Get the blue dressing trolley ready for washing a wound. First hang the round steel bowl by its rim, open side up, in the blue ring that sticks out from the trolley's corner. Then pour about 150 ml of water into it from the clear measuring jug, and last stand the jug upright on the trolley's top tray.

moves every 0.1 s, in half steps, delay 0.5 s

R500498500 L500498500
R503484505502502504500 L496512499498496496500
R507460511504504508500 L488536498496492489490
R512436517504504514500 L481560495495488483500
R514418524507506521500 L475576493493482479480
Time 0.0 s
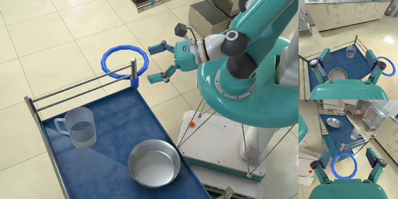C550 R495681534481539410407464504096e570626576 L503648403407537504502495600096e608605446

R516410528508508522500 L472584493492480475500
R519410528507508521500 L474584494490480474475
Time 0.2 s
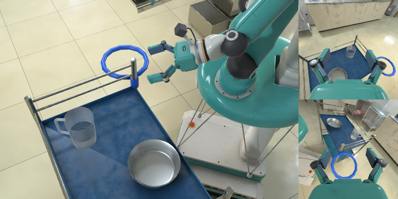C550 R495679535480540411408462504096e571625576 L502651403408539501500496600096e609605445

R517418524506508518500 L473584496490478474500
R512432520505506517500 L472586500489478476489
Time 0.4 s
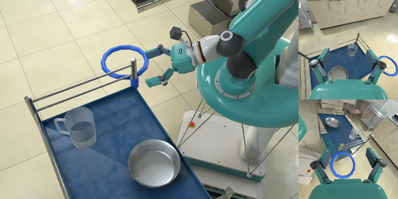C550 R497671537475540412410456505096e575622576 L499658402411545496494498600094e609605439

R506456512504504511500 L476586504489478476500
R503482505 L481584508487478477485
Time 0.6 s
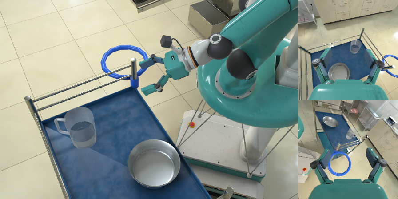C550 R498663540471541414413450506096e582618575 L497665401415551490489501599079e607605431

L487588510486478479500
L493590512485476480485
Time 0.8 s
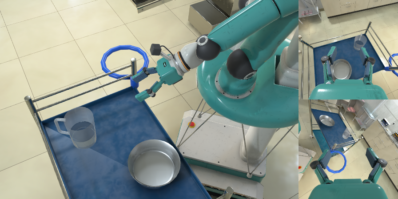C550 R501652543464540416418443508096e588615574 L493677401423561479479508598064e601605424

L499590514485476480500
R500498500 L505592517484478482500
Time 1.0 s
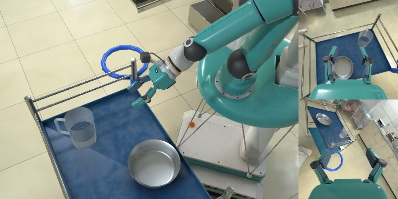C550 R501649544461540417420440508096e592613573 L490687402431566470472514595054e591606419

L512592517482480483500
L518590519483480486500
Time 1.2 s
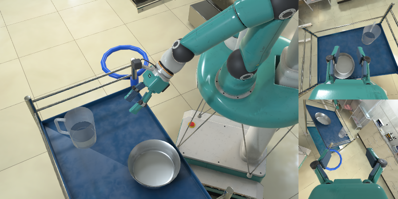C550 R501649544461540417420440508096e592613573 L489697403440569461466522591044e578607416

L521584519483482489500
L523576519485484490500
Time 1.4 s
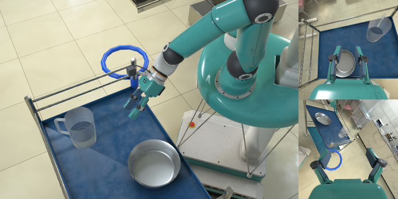C550 R501649544461540417420440508096e592613573 L489708405449571452460530587035e564609416

L523562516486488492500
L520548511489492494500
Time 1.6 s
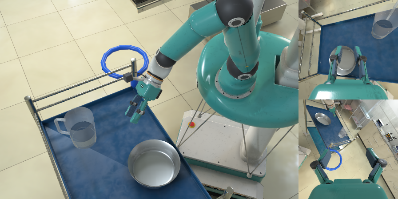C550 R501649544461540417420440508096e592613573 L490718407457570443455538581035e549614418

L512528507494494498500
L506510502
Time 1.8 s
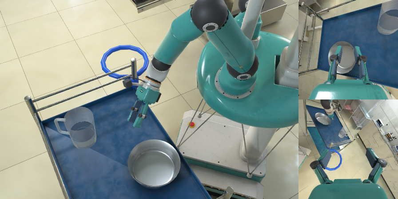C550 R501649544461540417420440508096e592613573 L492726408462569438453544577035e536621421

hold
hold
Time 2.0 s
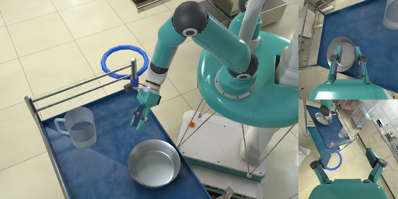C550 R501649544461540417420440508096e592613573 L494733410468566432450549572035e527628425

hold
hold
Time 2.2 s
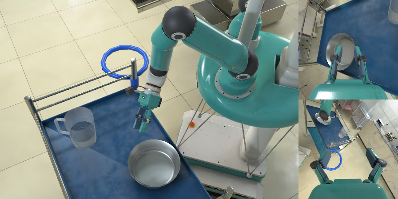C550 R501649544461540417420440508096e592613573 L496737411470565430449552569035e523632428

hold
R501496498 L500494500
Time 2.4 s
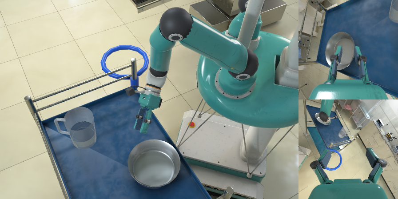C550 R501649544461540417420440508096e592613573 L496737411470564430449552569035e522632428

hold
hold
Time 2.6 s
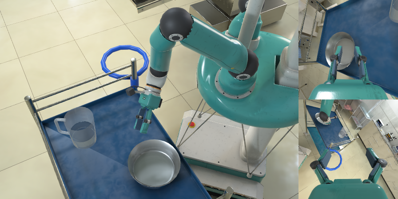C550 R501649544461540417420440508096e592613573 L496737411470565430449552569035e522632428

L501502498500500500495
L497520495
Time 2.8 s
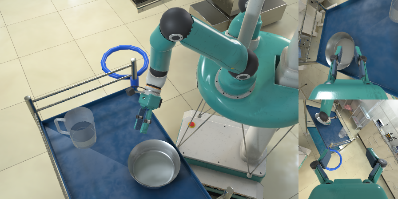C550 R501649544461540417420440508096e592613573 L496737411470565430449552569035e522632428

L493540489
L493550487
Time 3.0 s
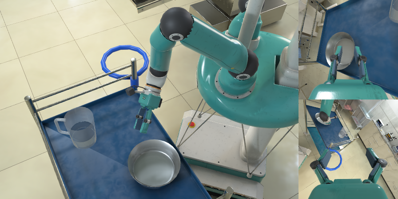C550 R501649544461540417420440508096e592613573 L496737411470565430449552569035e523632428

L493552487
L497546488
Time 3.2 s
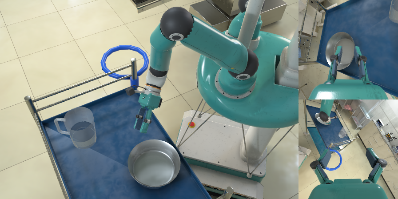C550 R501649544461540417420440508096e592613573 L496737411470565430449552569035e522632427

L499538489
L499528492
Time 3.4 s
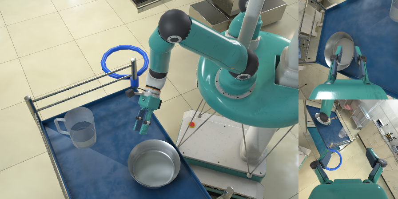C550 R501649544461540417420440508096e592613573 L495743409471565429449552569030e519636427

L501520493
L502510497
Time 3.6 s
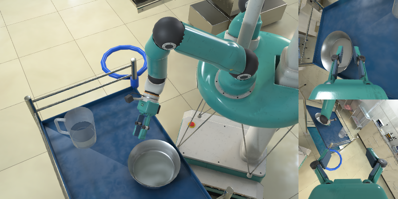C550 R501649544461540417420440508096e592613573 L494748408471565430449552569030e516642426

hold
hold
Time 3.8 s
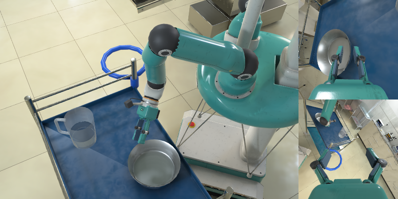C550 R501649544461540417420440508096e592613573 L494752407471565430449552569030e513647425

L500496500500500500470
hold
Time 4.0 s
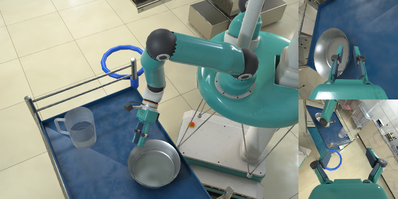C550 R501649544461540417420440508096e592613573 L494755406470565430449552569030e512649424

hold
hold
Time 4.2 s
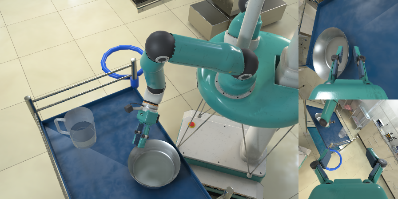C550 R501649544461540417420440508096e592613573 L494756406470565430449552569030e512650424

hold
hold
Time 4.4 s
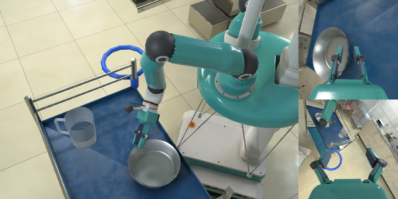C550 R501649544461540417420440508096e592613573 L494755406470565430449552569030e512650424

hold
hold
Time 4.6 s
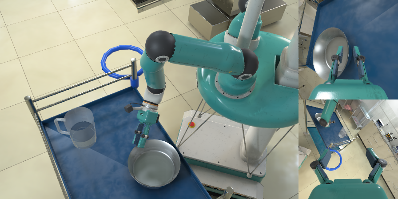C550 R501649544461540417420440508096e592613573 L494755406470565430449552569021e512649424

hold
L501488498
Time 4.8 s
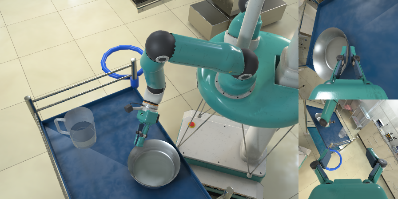C550 R501649544461540417420440508096e592613573 L494755406470564429449552569005e512649424

L501476498
L500460500
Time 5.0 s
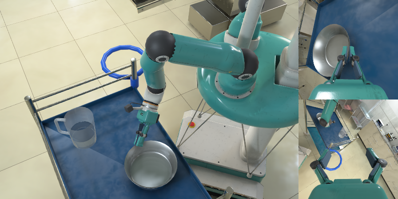C550 R501649544461540417420440508096e592613573 L494755406470564429449552569004e512649424

L502452501
L502452501
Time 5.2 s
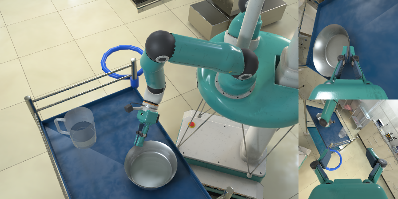C550 R501649544461540417420440508096e592613573 L494755406470564429449552569004e512649424

L501458498
L501474498
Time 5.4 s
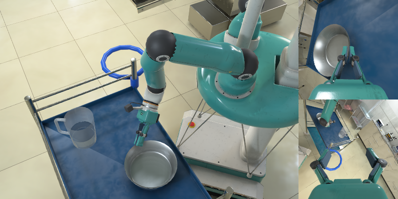C550 R501649544462540417420440508096e592613573 L494752406470565430449551569004e513647424

hold
L500496500
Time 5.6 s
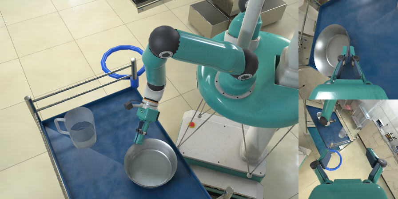C550 R501649544461540417420440508096e592613573 L494748406470565430449551569004e516642424

hold
L500494503498502499500
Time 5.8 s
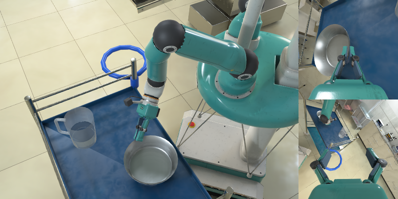C550 R501649544462540417420440508096e592613573 L494744406470565430449551569004e519638424

L492486519498510499500
L483476538497518500500
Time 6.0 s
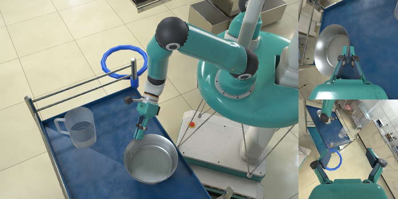C550 R501649544461540417420440508096e592613573 L494743406470565430449551569004e519637424

L478464557497526500500
L474454571497532500500
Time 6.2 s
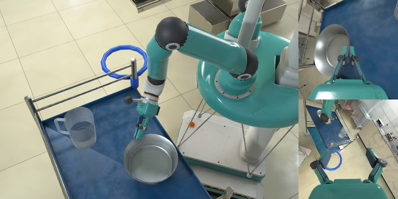C550 R501649544461540417420440508096e592613573 L494743406470565430449551569004e519637424

L475446580497534500500
L481442582496536499500
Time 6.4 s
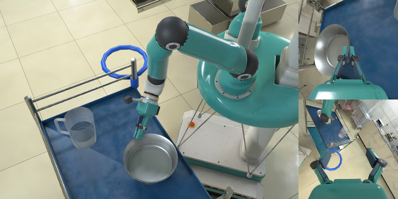C550 R501649544461540417420440508096e592613573 L492741409467565431453552572004e520636425

L485440583496534499500
L488442585496534499500
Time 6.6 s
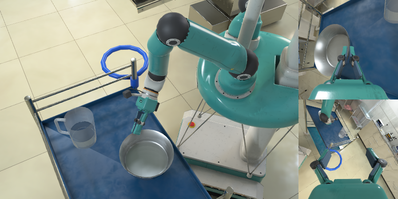C550 R501649544461540417420440508096e592613573 L490739414461564434459552575004e521634428

L490444587497534500500
L491446588498534499500
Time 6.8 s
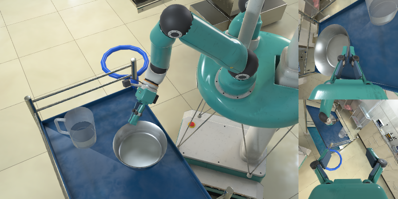C550 R501649544461540417420440508096e592613573 L487733423453564439469553579004e524629432

L493450589500534500500
L493454589502536501500
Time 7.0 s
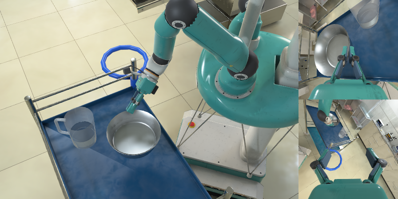C550 R501649544462540417420440508096e592613573 L485727432445563445480554582004e528624436

L493460589502536501500
L493464589502536501500
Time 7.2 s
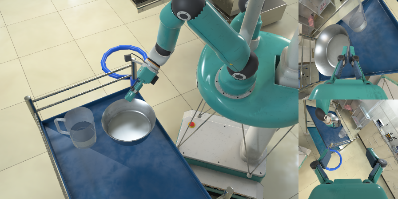C550 R501649544462540417420440508096e592613573 L484721442439563452491555583004e533620439

L491468588502534501500
L491472588500534503500
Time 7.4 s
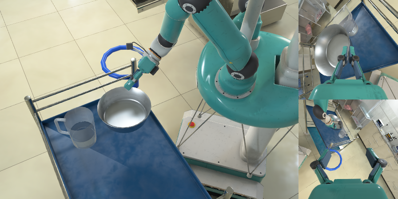C550 R501649544462540417420440508096e592613573 L483714454432563463505554584004e538617441

L493478586500536503500
L496482586500536503500
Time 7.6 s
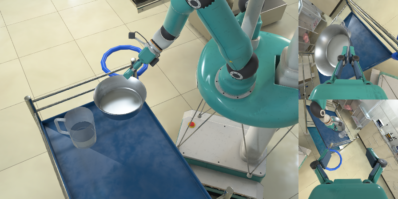C550 R501649544462540417420440508096e592613573 L483711462428563471513554583004e541614443

L497484584500536503500
L501488582500536503500
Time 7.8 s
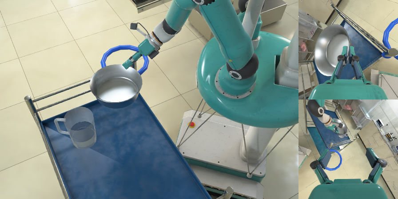C550 R501649544461540417420440508096e592613573 L481707474424563483526553580004e543613444

L504494582499534504500
L508500583499534504500
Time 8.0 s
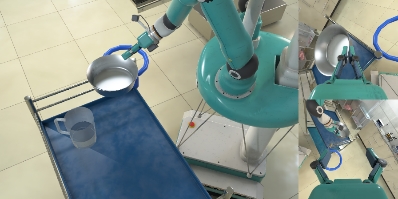C550 R501649544461540417420440508096e592613573 L481705484422562494537553576004e544612446

L512508581498536503500
L517520578496536502500
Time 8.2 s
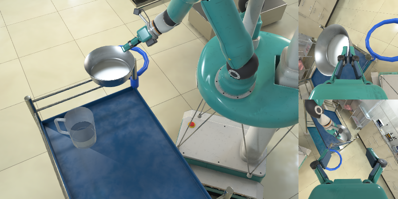C550 R501649544461540417420440508096e592613573 L480704493422562505547553570004e545612448

L524534576497534500500
L531550571498532499500
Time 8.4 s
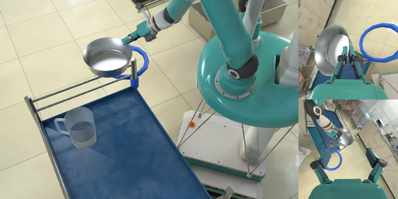C550 R501649544461540417420440508096e592613573 L481704500422561513553554565004e544613450

L540564560498528496500
L545572546499524494500
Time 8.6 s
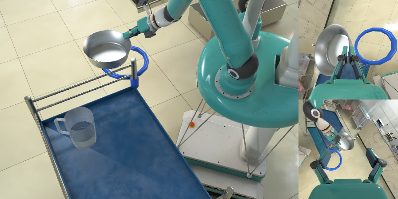C550 R501649544461540417420440508096e592613573 L482705509424561523561555557004e543614454

R503496500 L545570530501518493500
L542564518501512493500
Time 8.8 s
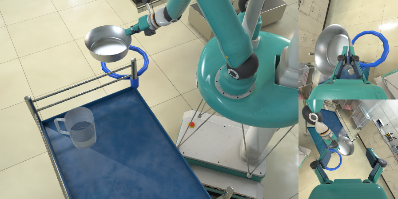C550 R501649544461540417420440508096e592613573 L485710520429561534569556546004e541616458

L535550507502506494500
L527534504504504495500
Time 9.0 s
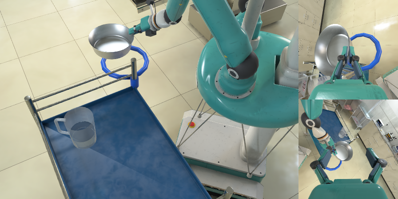C550 R501649544461540417420440508096e592613573 L490718526434563541575554538004e538619464

L514516501
L506502499
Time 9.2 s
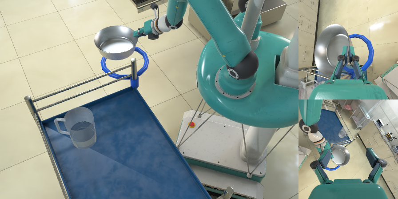C550 R501649544461540417420440508096e592613573 L493724529437564544578553534004e535624469

hold
hold
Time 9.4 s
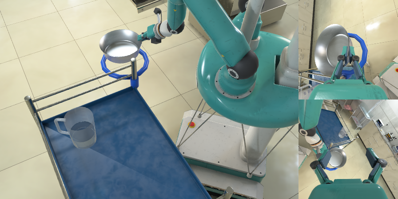C550 R501649544461540417420440508096e592613573 L497730530440565546580550532004e533627472

L502520491501500506500
L502544484
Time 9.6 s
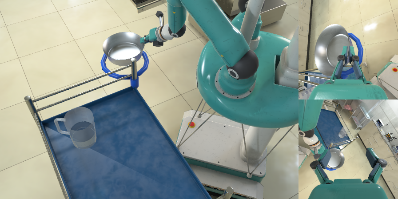C550 R501649544461540417420440508096e592613573 L499733530442566548581549532004e532628473

L501554486502498504500
L502550491
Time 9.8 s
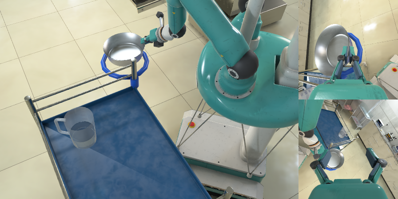C550 R501649544461540417420440508096e592613573 L499733530442566548581549532004e532628474

L501542496500500503500
L498534499
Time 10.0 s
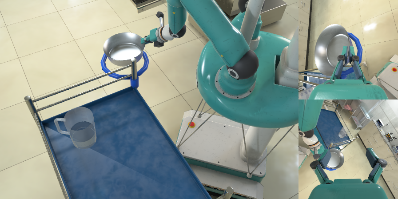C550 R501649544461540417420440508096e592613573 L499736529441565548580550532004e531630474

L497524498499500502500
L497516498
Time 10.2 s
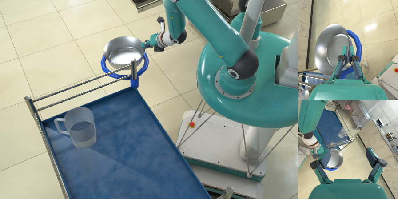C550 R501649544461540417420440508096e592613573 L499741528440564548580550533004e527636477

hold
L500500500500500500516
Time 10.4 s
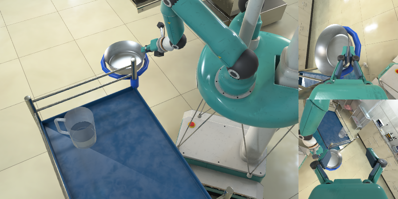C550 R501649544461540417420440508096e592613573 L499747528440563548580551533004e524641479

hold
hold
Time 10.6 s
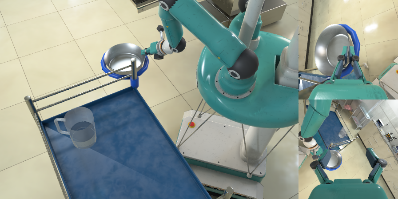C550 R501649544461540417420440508096e592613573 L499750528440564548580551533004e522644480

hold
hold
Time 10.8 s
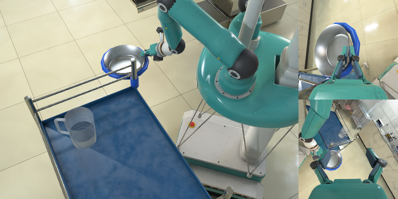C550 R501649544461540417420440508096e592613573 L498751528439564548580551533004e522645480

hold
hold
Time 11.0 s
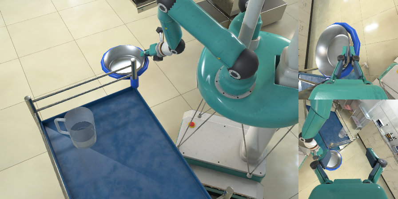C550 R501649544461540417420440508096e592613573 L498750528439563548580551533012e521645480

L513486503500500500506
L521470506500500500512
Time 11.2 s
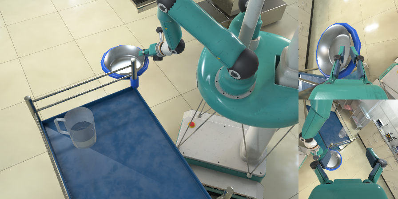C550 R501649544461540417420440508096e592613573 L498750528439563548579551533020e521645480

L516446505500498500500
L505432497501494498500
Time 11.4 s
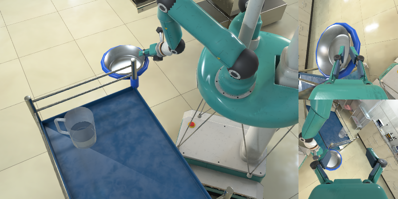C550 R501649544461540417420440508096e592613573 L498751528439563548579551533020e521645480

L479430478505482497500
L456438460508472493500
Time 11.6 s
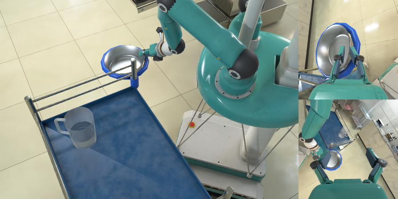C550 R501649544462540417420440508096e592613573 L500749528439563548579551533023e522644480

L444448448511468493500
L445456444512466494500
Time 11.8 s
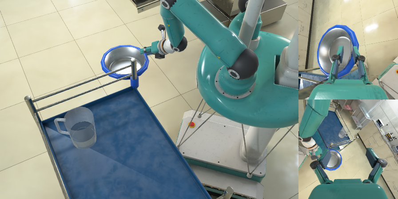C550 R501649544462540417420440508096e592613573 L501742529439563548579551534034e526639480

L448462440512466494500
L450466440511466493500
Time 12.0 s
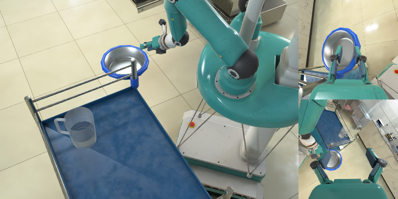C550 R501649544461540417420440508096e592613573 L499737527437563545578550539034e529632476

L451468436511468493500
L454470430513468493500
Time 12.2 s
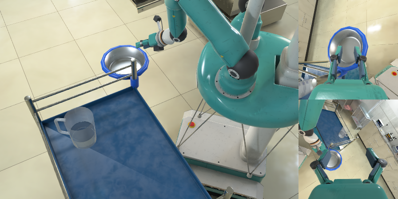C550 R501649544462540417420440508096e592613573 L491730519433563538572544553034e530628469

L456472424515466494500
L457474420512466494500
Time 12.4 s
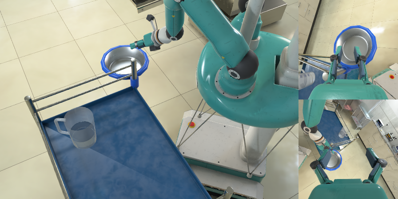C550 R501649544461540417420440508096e592613573 L486726513430563533566540564034e531625463

L459478414512468494500
L461482408512468494500
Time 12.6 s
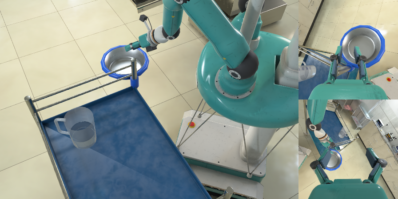C550 R501649544461540417420440508096e592613573 L482724507429564528561536571034e531623458

L463486402509470495500
L466490401509470495500
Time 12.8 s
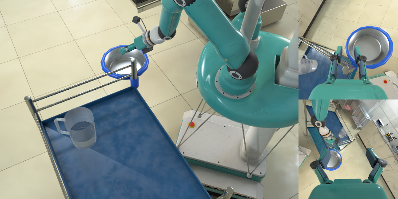C550 R501649544461540417420440508096e592613573 L477721499427564523552530580034e532621451

L472494401509470495500
L474498400507472495500
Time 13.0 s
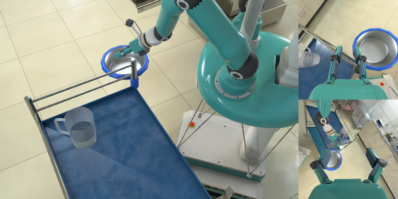C550 R501649544461540417420440508096e592613573 L472719489426565517542525587034e533620445

L476498399507472495500
L478500399509470495500
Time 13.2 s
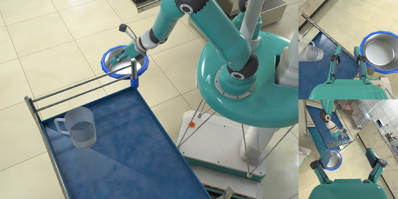C550 R501649544461540417420440508096e592613573 L467717476426567510530520593034e534619439

L480500397511468496500
L483500397511468496500
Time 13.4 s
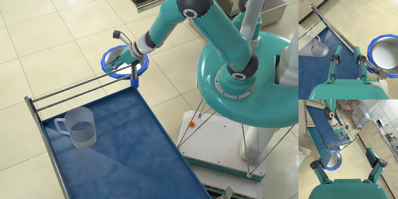C550 R501649544461540417420440508096e592613573 L463717465427568504519515597034e535619433

L483498397511470496500
L484498398511470496500
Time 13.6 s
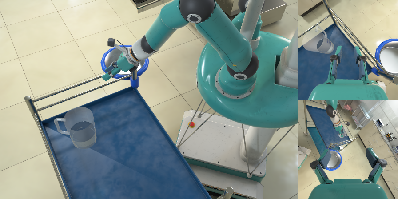C550 R501649544461540417420440508096e592613573 L461717456428569500512513598034e536619428

L486500405510472497500
L487500413508476499500
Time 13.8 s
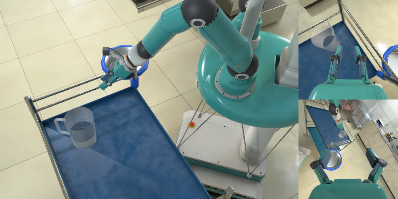C550 R501649544461540417420440508096e592613573 L458718442430571493497507600034e537619424

L489500430508480499500
L494498449506486499500
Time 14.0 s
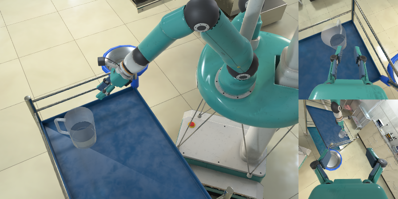C550 R501649544461540417420440508096e592613573 L457718433432572489489504599034e538620420

L498498473502492501500
hold
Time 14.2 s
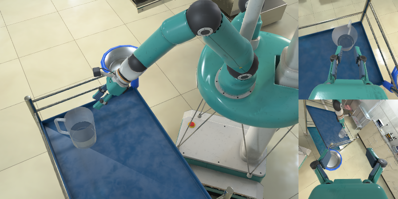C550 R501649544461540417420440508096e592613573 L455718422434573485478500598034e539621417

hold
hold
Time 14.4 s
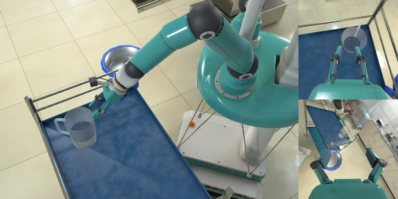C550 R501649544461540417420440508096e592613573 L454718414435574483470497595034e539622414

L487522497
L472548493
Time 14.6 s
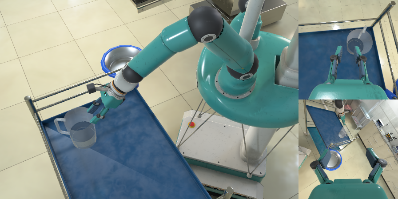C550 R501649544461540417420440508096e592613573 L454718411436574481467496594034e539622413

L462562490
L459560488
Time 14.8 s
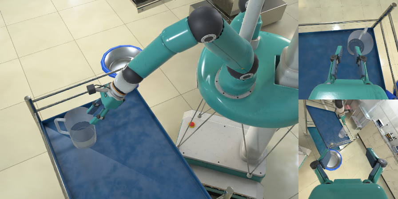C550 R501649544461540417420440508096e592613573 L454718411436574481467496594034e539622413

L465552490
L469542491
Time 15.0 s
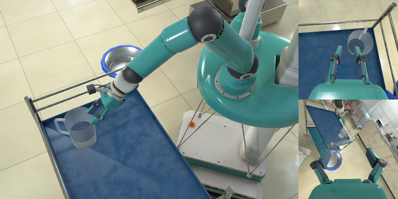C550 R501649544461540417420440508096e592613573 L452722410436574481467496594034e537624413

L475530493
L482518496
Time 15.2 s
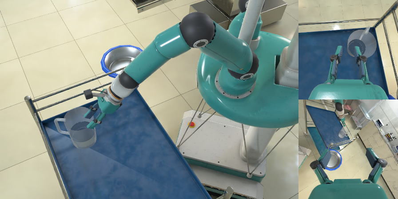C550 R501649544461540417420440508096e592613573 L447729409436574481467496594034e531629413

L491506498
L498500499
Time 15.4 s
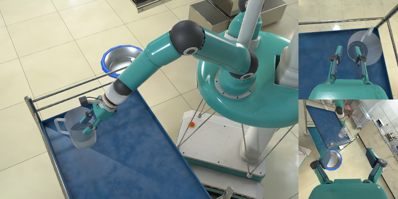C550 R501649544461540417420440508096e592613573 L444734408436574481467496594034e526635412

hold
L501498498500500500466
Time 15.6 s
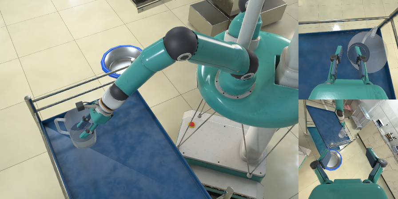C550 R501649544461540417420440508096e592613573 L440739407436574481467496594034e523639412

hold
L500496500
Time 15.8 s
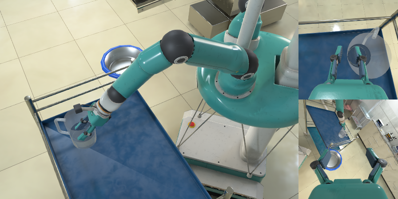C550 R501649544461540417420440508096e592613573 L440739407436574481467496594034e522640412

hold
hold
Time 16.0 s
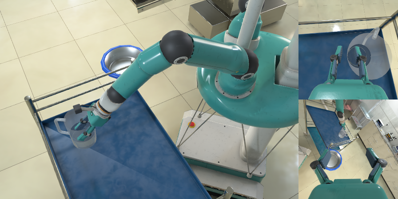C550 R501649544461540417420440508096e592613573 L440739407436574481467496594034e522640412

hold
hold
hold
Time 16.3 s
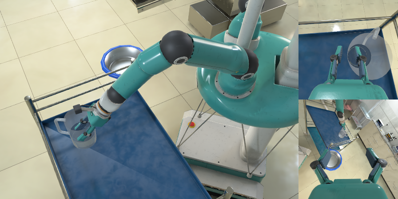C550 R501649544461540417420440508096e592613573 L440739407436574481467496594034e522640412

hold
hold
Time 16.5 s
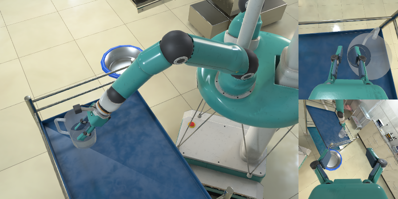C550 R501649544461540417420440508096e592613573 L440739407436574481467496594015e522640412

L502496501
L502486501
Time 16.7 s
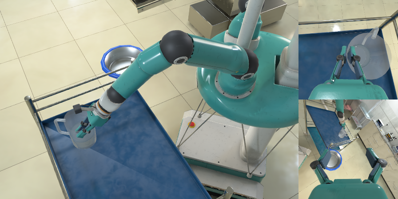C550 R501649544461540417420440508096e592613573 L440739407436574481467496594008e522640412

L500474500
L498460499
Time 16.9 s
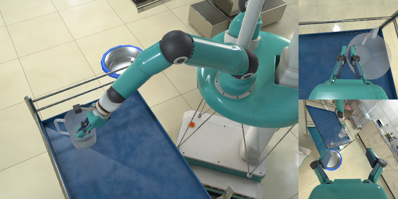C550 R501649544461540417420440508096e592613573 L440739407436574480467496594008e522640412

L500454500
L502456501
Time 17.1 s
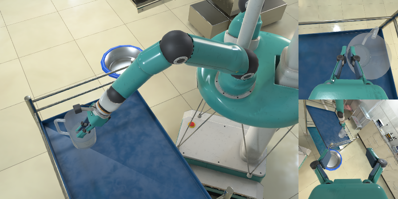C550 R501649544461540417420440508096e592613573 L440739407436574480467497594008e522640412

L500464500
L500478500
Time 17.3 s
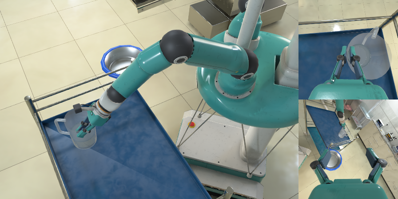C550 R501649544462540417420440508096e592613573 L440737407436575480467497594008e523639412

hold
hold
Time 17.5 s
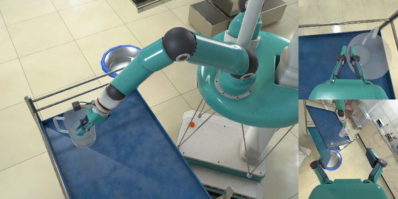C550 R501649544462540417420440508096e592613573 L440733407436574480467497594008e525636413

L503494500504500501500
hold
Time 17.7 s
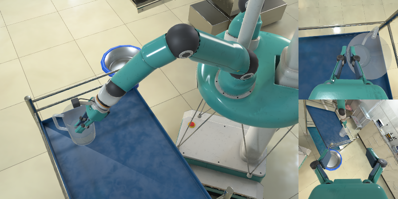C550 R501649544461540417420440508096e592613573 L440730407436574480467497594008e526634413

L503494500502500501500
L502494501
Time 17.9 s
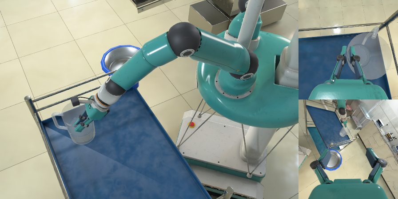C550 R501649544462540417420440508096e592613573 L440729407436574480467497594008e527634413

L502492501
L503486502502506501500
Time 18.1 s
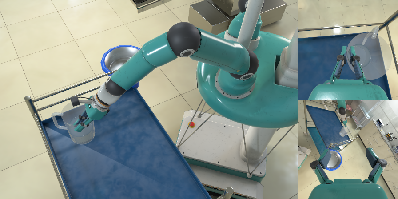C550 R501649544462540417420440508096e592613573 L440729407436574481467496594008e527634413

L508478503499512502500
L514468508496518502500
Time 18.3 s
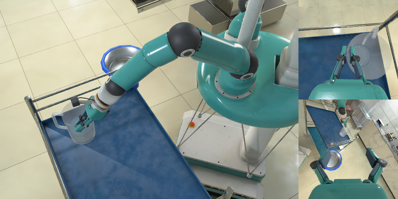C550 R501649544461540417420440508096e592613573 L440729407436574481467496594008e527634413

L514458514496524502500
L517450524499530502500
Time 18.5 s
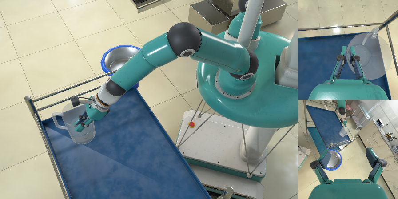C550 R501649544461540417420440508096e592613573 L440729407436574481467496594008e527634413

L518446532500532503500
L519442541503534502500
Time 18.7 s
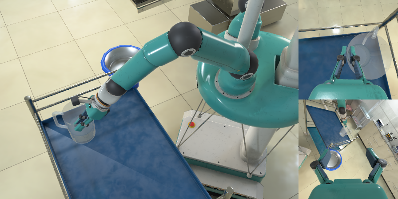C550 R501649544462540417420440508096e592613573 L440728408435574483472497596008e528633412

L517440549504538501500
L516440556504538501500
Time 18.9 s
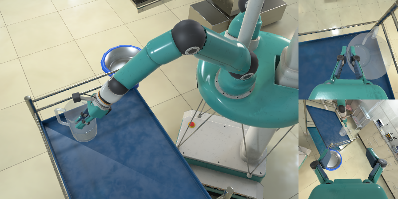C550 R501649544462540417420440508096e592613573 L442724409434574488481499598008e531630412

L517440562504536501500
L515440565503536500500
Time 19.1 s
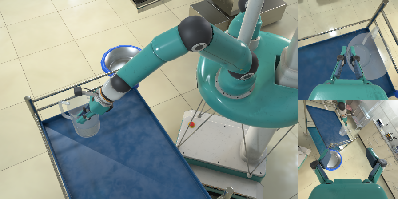C550 R501649544462540417420440508096e592613573 L444717414432573498496499600008e535626412

L513440564500536500500
L509442563496536505500
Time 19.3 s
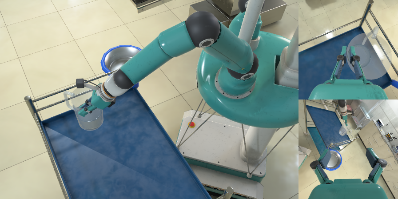C550 R501649544462540417420440508096e592613573 L446713418432573506508498600008e540623412

L504446562492534507500
L504450559490534510500
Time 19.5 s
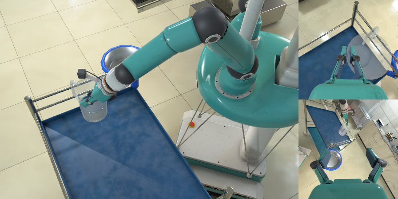C550 R501649544462540417420440508096e592613573 L448707424434573517521497598008e543620412

L501454557488532511500
L498458557487530513500
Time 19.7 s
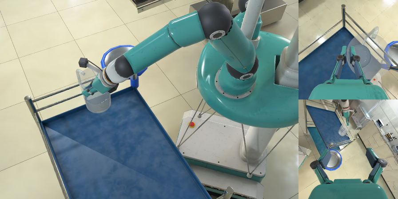C550 R501649544462540417420440508096e592613573 L450700433438574527538498592008e545618414

L497460559488530516500
L495462560486530517500
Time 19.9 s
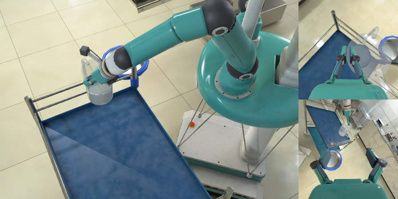C550 R501649544462540417420440508096e592613573 L450695440440574532550504586008e547616415

L494466559485528519500
L492470565487526520500
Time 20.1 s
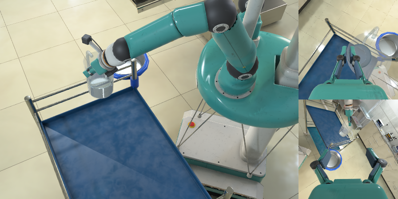C550 R501649544461540417420440508096e592613573 L450692445441573534558509581008e548615417

L490476574487526520500
L488488582485524522500
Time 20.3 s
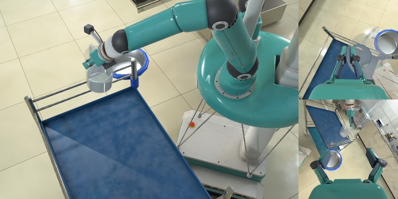C550 R501649544461540417420440508096e592613573 L449687453440571538568519571008e548615418

L485500590487522523500
L485520593491516521500
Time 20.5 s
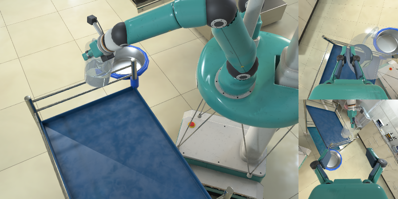C550 R501649544461540417420440508096e592613573 L448685458439569539572527564008e548614420

L486538591493510518500
L492558583494504513500
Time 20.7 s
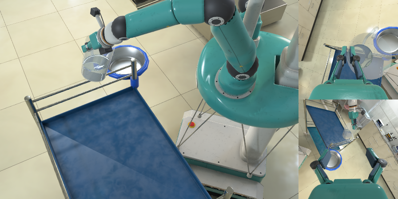C550 R501649544461540417420440508096e592613573 L447683466438567541575536555008e546614423

L497570572497498510500
L502582558497492508500
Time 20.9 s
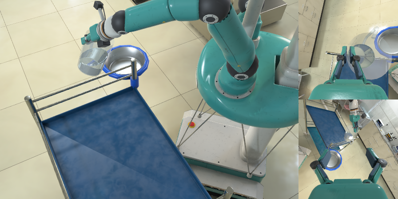C550 R501649544461540417420440508096e592613573 L445683476435563543576546546008e543615426

L509588546492488507500
L518590535488486508500
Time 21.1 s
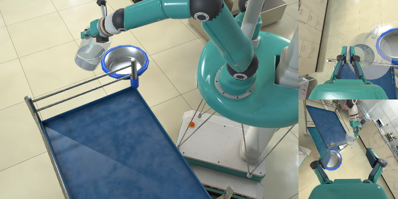C550 R501649544461540417420440508096e592613573 L443689489432559543573554541008e538618431

L524582524487484510500
L526558516484486513500
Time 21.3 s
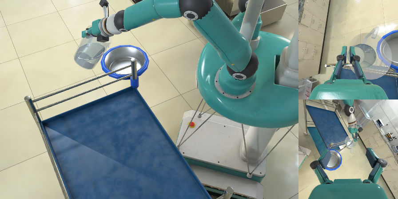C550 R501649544461540417420440508096e592613573 L442698497429557542570557542008e532621437

L525532510482492516500
L521512506485496516500
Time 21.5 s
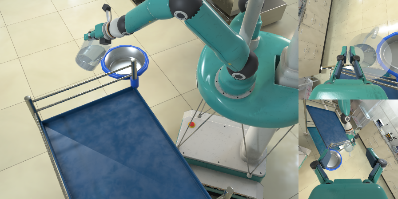C550 R501649544461540417420440508096e592613573 L443709501425556536566561543008e527626443

L516500505488498516500
L512494504490498513500
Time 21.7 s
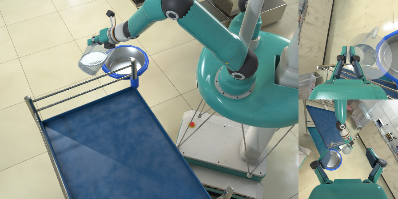C550 R501649544461540417420440508096e592613573 L445716504422555530562565543008e522630450

L510492503493500509500
L508494503494500508500
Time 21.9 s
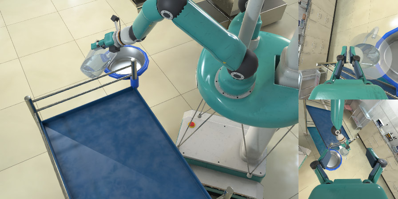C550 R501649544461540417420440508096e592613573 L447720505418552523556572540008e521633455

L506494502494500508500
hold
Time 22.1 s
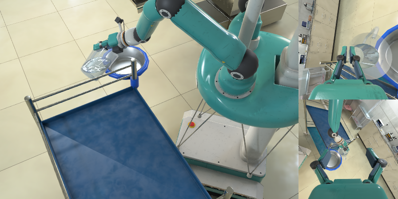C550 R501649544461540417420440508096e592613573 L449721505414548520552577537008e520634458

hold
L503494500
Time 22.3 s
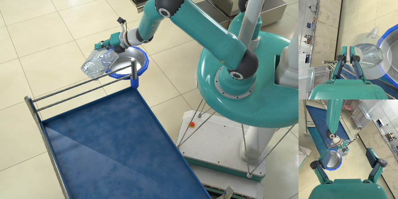C550 R501649544461540417420440508096e592613573 L450721506413545519549580535008e520635459

L503494500499500502500
hold
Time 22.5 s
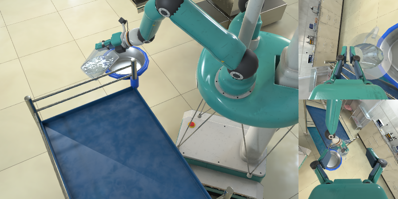C550 R501649544461540417420440508096e592613573 L450721506412544517547582533008e520635461

hold
hold
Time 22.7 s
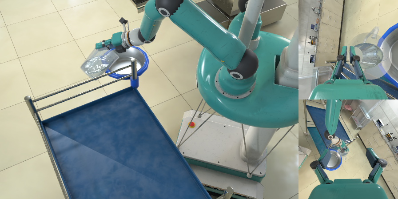C550 R501649544461540417420440508096e592613573 L450721506412543517547582533008e520635461

hold
hold
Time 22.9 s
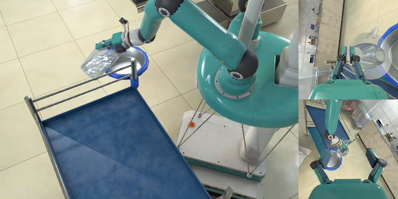C550 R501649544462540417420440508096e592613573 L450721506412543517547582533008e520635461

hold
hold
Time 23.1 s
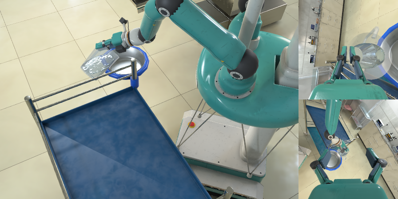C550 R501649544461540417420440508096e592613573 L450721506412543517547582533008e520635461

hold
hold
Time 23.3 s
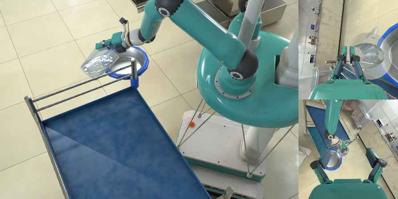C550 R501649544461540417420440508096e592613573 L450721506412543517547582533008e520635461

L502496497498500503500
L502496497496498505500
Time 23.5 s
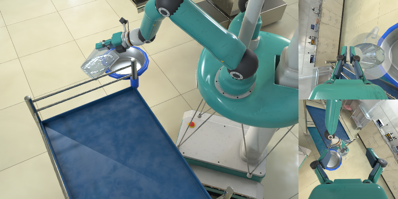C550 R501649544461540417420440508096e592613573 L450721506412543517547582533008e520635461

L506498499494498508500
L508496503493500509500
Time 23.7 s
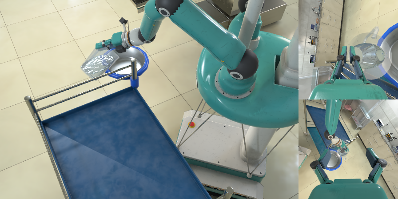C550 R501649544461540417420440508096e592613573 L450721506412543517547582533008e520635461

L511498506491500511500
L512498507490500515500
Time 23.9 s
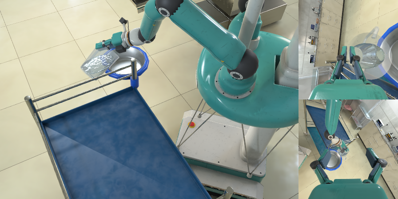C550 R501649544461540417420440508096e592613573 L450721506411543517546583532008e520636461

L514500508488500516500
L514498508488500516500
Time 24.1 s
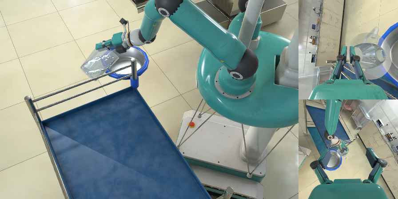C550 R501649544461540417420440508096e592613573 L450721506410541515544584531008e520636462

L512498507492500514500
L511498506493500512500
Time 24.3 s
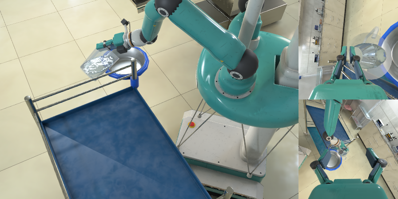C550 R501649544461540417420440508096e592613573 L452721507408537514539588527008e520637464

L508498503494500508500
L506496502496500505500
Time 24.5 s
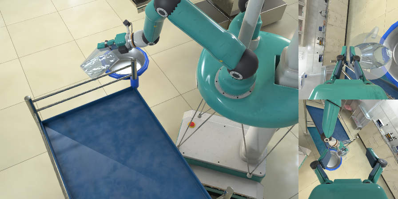C550 R501649544461540417420440508096e592613573 L453722508407533513536590524008e519640467

hold
hold
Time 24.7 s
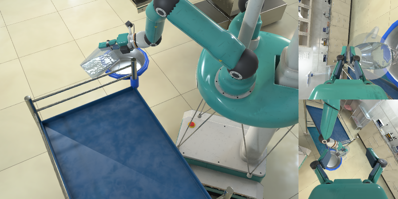C550 R501649544461540417420440508096e592613573 L454722508405529511531593521008e519642469

hold
L500496500499500502500
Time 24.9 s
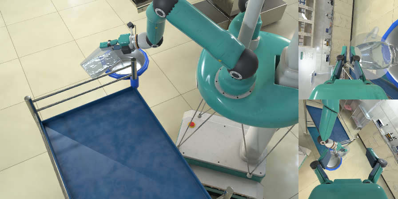C550 R501649544461540417420440508096e592613573 L454723509404527511528594519008e518643470

hold
hold
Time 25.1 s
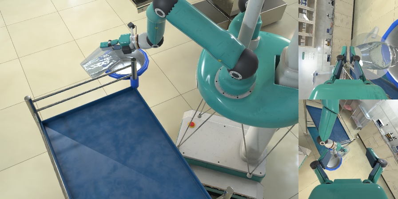C550 R501649544461540417420440508096e592613573 L455722509404526511527594519008e518643471

hold
hold
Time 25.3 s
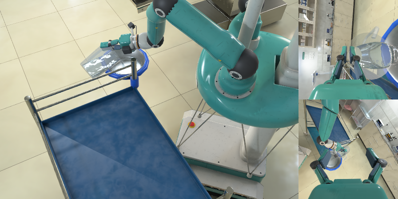C550 R501649544461540417420440508096e592613573 L455723509404526511528594519008e518643471

hold
hold
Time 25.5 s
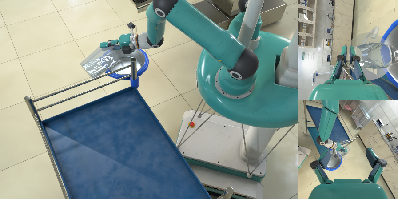C550 R501649544461540417420440508096e592613573 L454723509404526511527594518008e518643471

hold
hold
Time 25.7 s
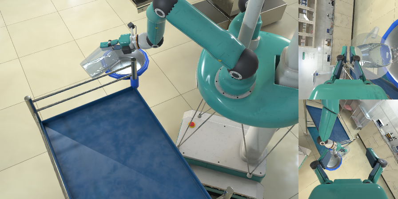C550 R501649544461540417420440508096e592613573 L454723509404526511527594518008e518643471

L501494498501500498500
L498494496504500495500
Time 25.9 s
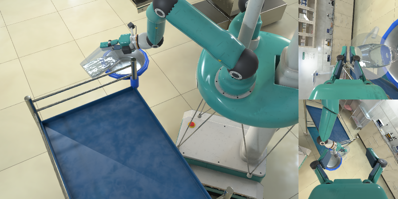C550 R501649544461540417420440508096e592613573 L455723509404526511527594518008e518643471

L492492491507500491500
L489490488512500484500
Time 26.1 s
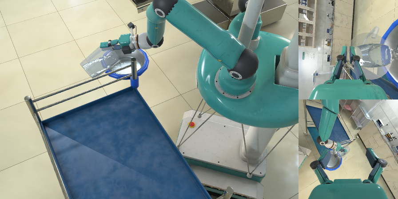C550 R501649544461540417420440508096e592613573 L455723509404526511527594518008e518643471

L484488488515500481500
L484488488517500478500
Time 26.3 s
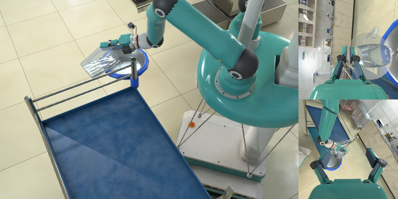C550 R501649544461540417420440508096e592613573 L454722509404527511529594519008e518643470

L487488487516500480500
L489488488512500484500
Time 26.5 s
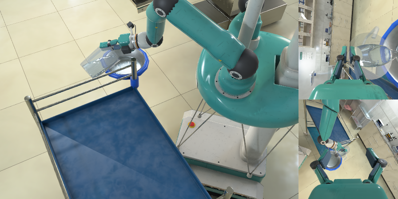C550 R501649544461540417420440508096e592613573 L454722508405530512532592522008e519641468

L493494492509500489500
L498496496505500494500
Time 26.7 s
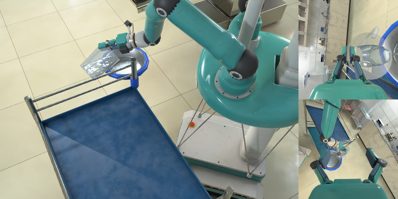C550 R501649544461540417420440508096e592613573 L452722507408537514539588527008e519638465

L500498497502500497500
hold
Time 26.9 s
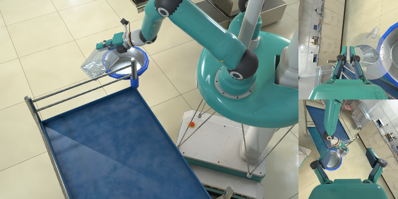C550 R501649544461540417420440508096e592613573 L450721505412545517548580534008e520635460

hold
hold
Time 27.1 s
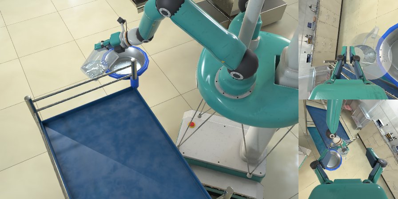C550 R501649544461540417420440508096e592613573 L449720505414548519551578536008e521634458

hold
hold
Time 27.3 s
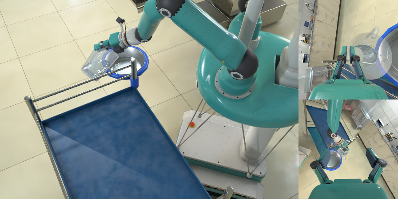C550 R501649544461540417420440508096e592613573 L449721505415549519553576537008e521634457

hold
hold
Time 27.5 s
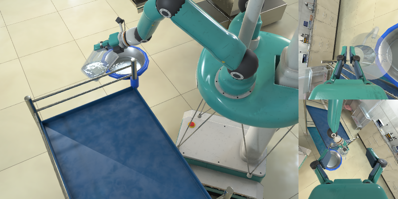C550 R501649544461540417420440508096e592613573 L449721504415549519553576537008e521634457

hold
hold
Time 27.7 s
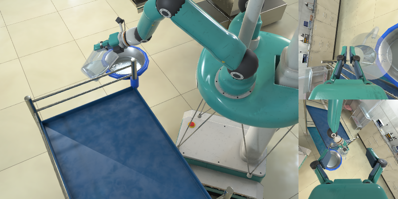C550 R501649544461540417420440508096e592613573 L449721505415549519553576537008e521634457

hold
hold
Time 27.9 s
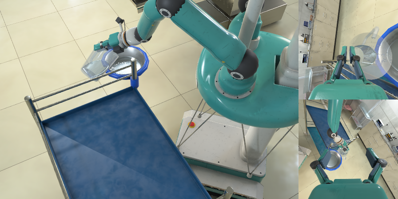C550 R501649544461540417420440508096e592613573 L449721505415549519553576537008e521634457

L500478500502496497500
L497460498506490492500
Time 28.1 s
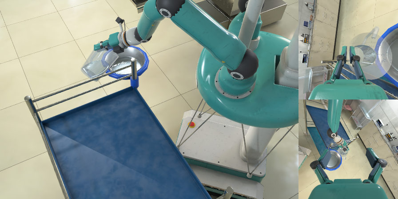C550 R501649544461540417420440508096e592613573 L449721505415549519553576537008e521634457

L494438495509486489500
L495424491513482490500
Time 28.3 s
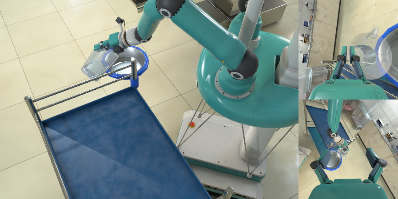C550 R501649544461540417420440508096e592613573 L449721505415549519553576537008e521634457

L496408479517478491500
L499402466519476489500
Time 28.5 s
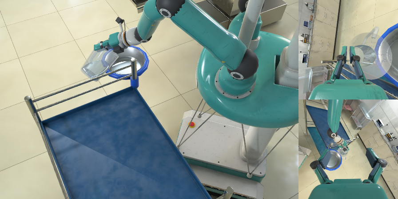C550 R501649544462540417420440508096e592613573 L449720504416550518553575539008e522633457

L503406451519474489500
L508418435519472489500
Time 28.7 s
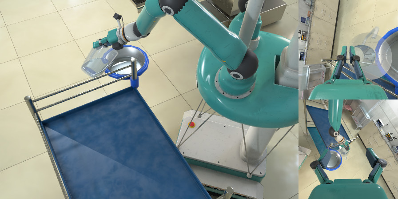C550 R501649544462540417420440508096e592613573 L448714504417554516555571544008e525629456

L512436420519472489500
L518454410520472488500
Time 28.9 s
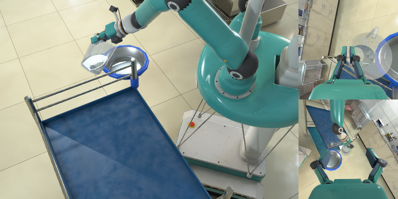C550 R501649544462540417420440508096e592613573 L447702501419557511553564556008e529624453

L523472406521474486500
L525486405523476487500
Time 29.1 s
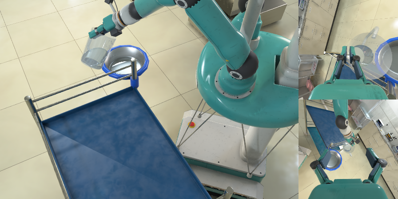C550 R501649544462540417420440508096e592613573 L447694497420560509551559563008e535619448

L523500406523476490500
L521510407523474493500
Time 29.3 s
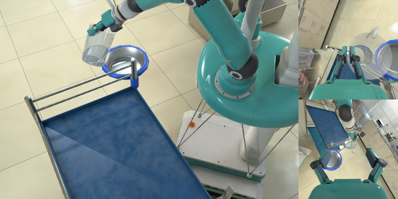C550 R501649544462540417420440508096e592613573 L449686486423564504545549574008e540615442

L515520410523474493500
L510528411523472493500
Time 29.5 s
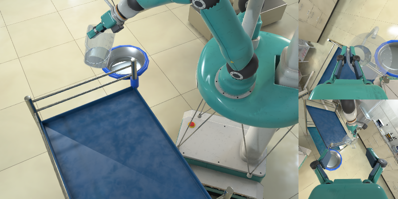C550 R501649544462540417420440508096e592613573 L451684478426567503542542581008e544613436

L501536412521470496500
L492544414518470497500
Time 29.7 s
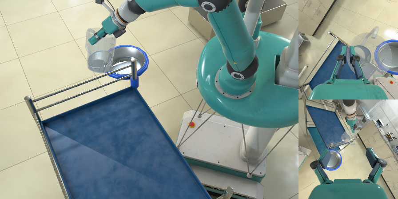C550 R501649544462540417420440508096e592613573 L454685465429570503534530589008e549611430

L482552417514470496500
L475556419511470496500
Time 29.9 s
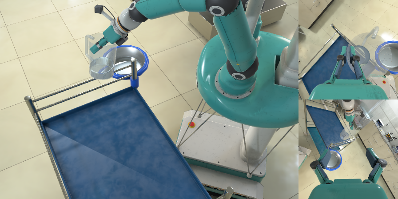C550 R501649544462540417420440508096e592613573 L455687458430571503528523593008e552611425

L470560422510472497500
L469564427508474499500
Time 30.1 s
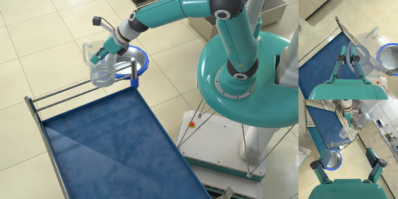C550 R501649544462540417420440508096e592613573 L455691448430572501517515597008e552611422

L469566429506474499500
L471568434504476501500
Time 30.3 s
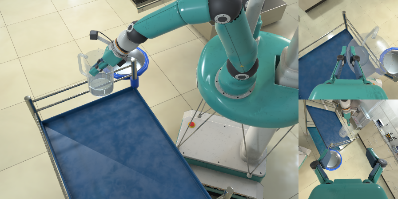C550 R501649544461540417420440508096e592613573 L452699436432573496503508600008e549613421

L473568440504480501500
L477566449504482501500
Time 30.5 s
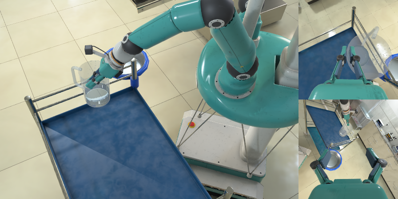C550 R501649544461540417420440508096e592613573 L450704430433574493495505600008e544617419

L484562459503486502500
L491556470502490501500
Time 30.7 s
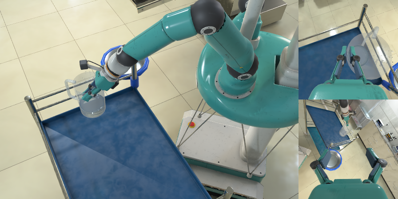C550 R501649544461540417420440508096e592613573 L446712422434574488485503599008e538622417

L497546482
L499536492502498501500
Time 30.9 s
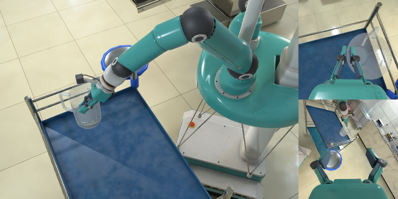C550 R501649544461540417420440508096e592613573 L442722414435574483476501597008e532627416

L501526498
L502516501
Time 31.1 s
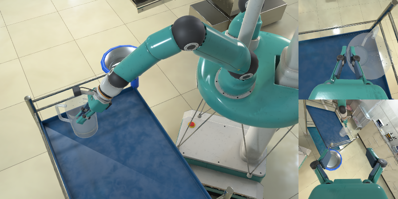C550 R501649544461540417420440508096e592613573 L441728410435574481472500596008e527632414

L502506501
hold
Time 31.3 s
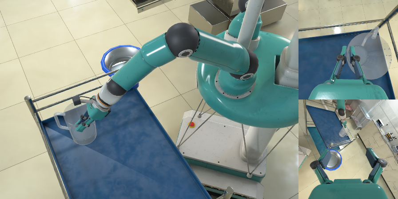C550 R501649544461540417420440508096e592613573 L440735408436574480469500595008e524636413

hold
hold
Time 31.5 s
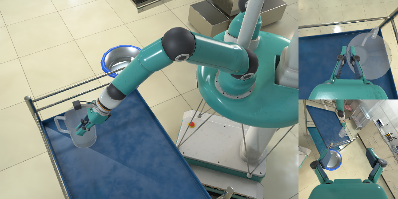C550 R501649544461540417420440508096e592613573 L440738408436574480469499595008e523639413

L502498501501500498526
hold
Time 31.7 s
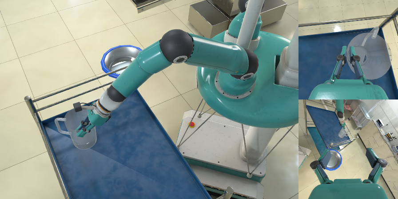C550 R501649544461540417420440508096e592613573 L440739408436574480469499595008e522640412

hold
hold
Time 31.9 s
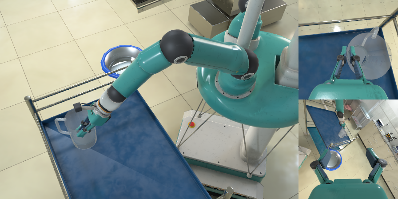C550 R501649544461540417420440508096e592613573 L440739408436574480469499595008e522640412

hold
hold
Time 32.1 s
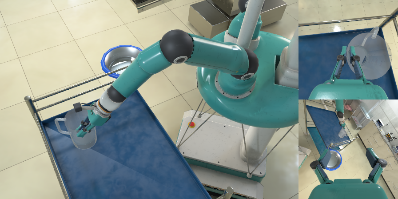C550 R501649544461540417420440508096e592613573 L440739408436574480469498595008e522640412

L506492499
L515480504
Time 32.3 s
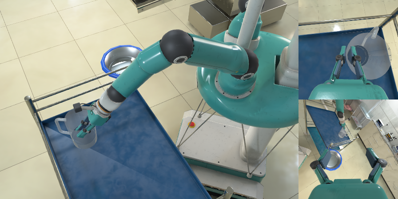C550 R501649544461540417420440508096e592613573 L440739408436575481469498595023e522640412

L523462506
L532446505
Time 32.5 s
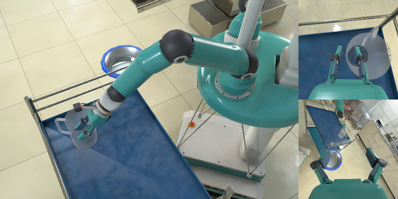C550 R501649544461540417420440508096e592613573 L440739408436574480469498595034e522640412

L539432503
L542416502
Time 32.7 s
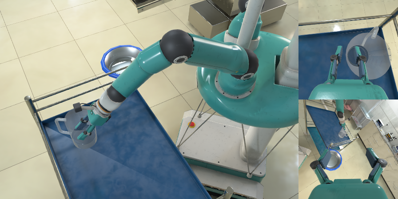C550 R501649544461540417420440508096e592613573 L441738408436574480469498595034e522639412

L541404500500500500536
L541400497
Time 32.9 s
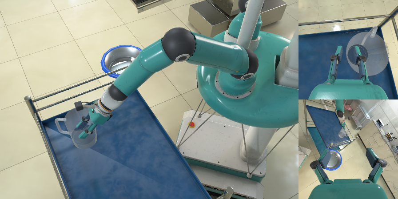C550 R501649544462540417420440508096e592613573 L443735408436574480469498595034e525636413

L535408495
L525422494
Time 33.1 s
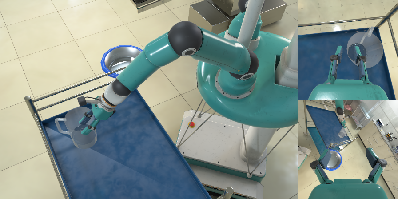C550 R501649544462540417420440508096e592613573 L447728409436574480469498595034e530630413

L515446497
L507476498
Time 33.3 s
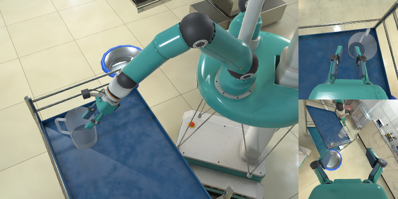C550 R501649544462540417420440508096e592613573 L452715409436574480469498595037e539623413

L501494498
hold
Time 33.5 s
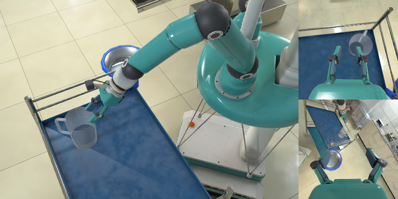C550 R501649544462540417420440508096e592613573 L455707408436574480469498595053e547617414

hold
hold
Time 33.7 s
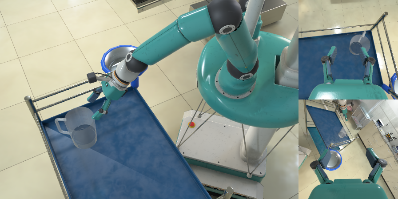C550 R501649544462540417420440508096e592613573 L457701408436574480469498595070e552614414

hold
hold
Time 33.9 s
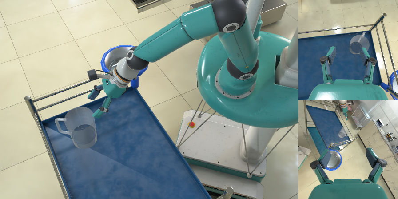C550 R501649544461540417420440508096e592613573 L457701408436574480469498595070e552614414

hold
hold
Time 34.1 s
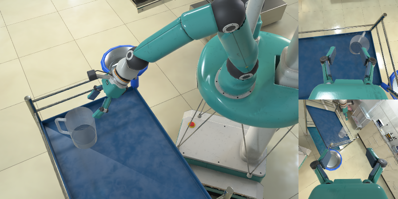C550 R501649544461540417420440508096e592613573 L457701408436574480469498595070e552614414

hold
hold
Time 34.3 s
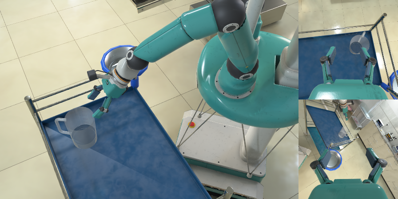C550 R501649544461540417420440508096e592613573 L457701408436574480469498595070e552614414

hold
hold
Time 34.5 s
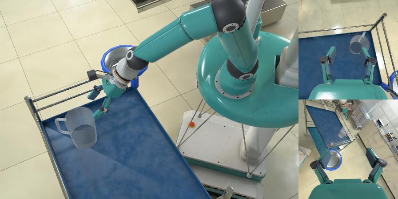C550 R501649544461540417420440508096e592613573 L457701408436574480469498595070e552614414

hold
hold
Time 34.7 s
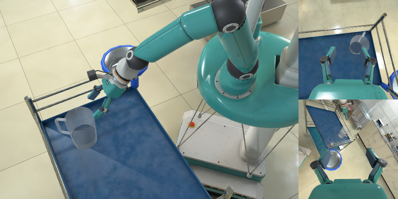C550 R501649544461540417420440508096e592613573 L457701408436574480469498595070e552614414

hold
hold
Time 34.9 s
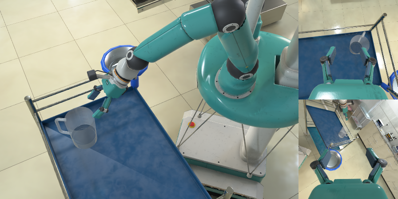C550 R501649544461540417420440508096e592613573 L457701408436574480469498595070e552614414

hold
hold
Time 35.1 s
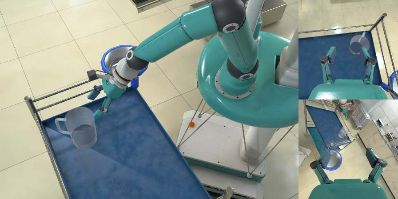C550 R501649544461540417420440508096e592613573 L457701408436574480469498595070e552614414

hold
hold
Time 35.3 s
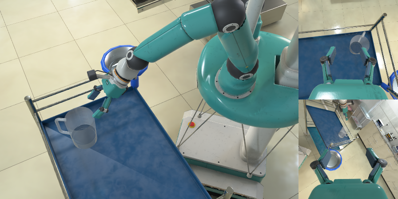C550 R501649544461540417420440508096e592613573 L457701408436574480469498595070e552614414

done
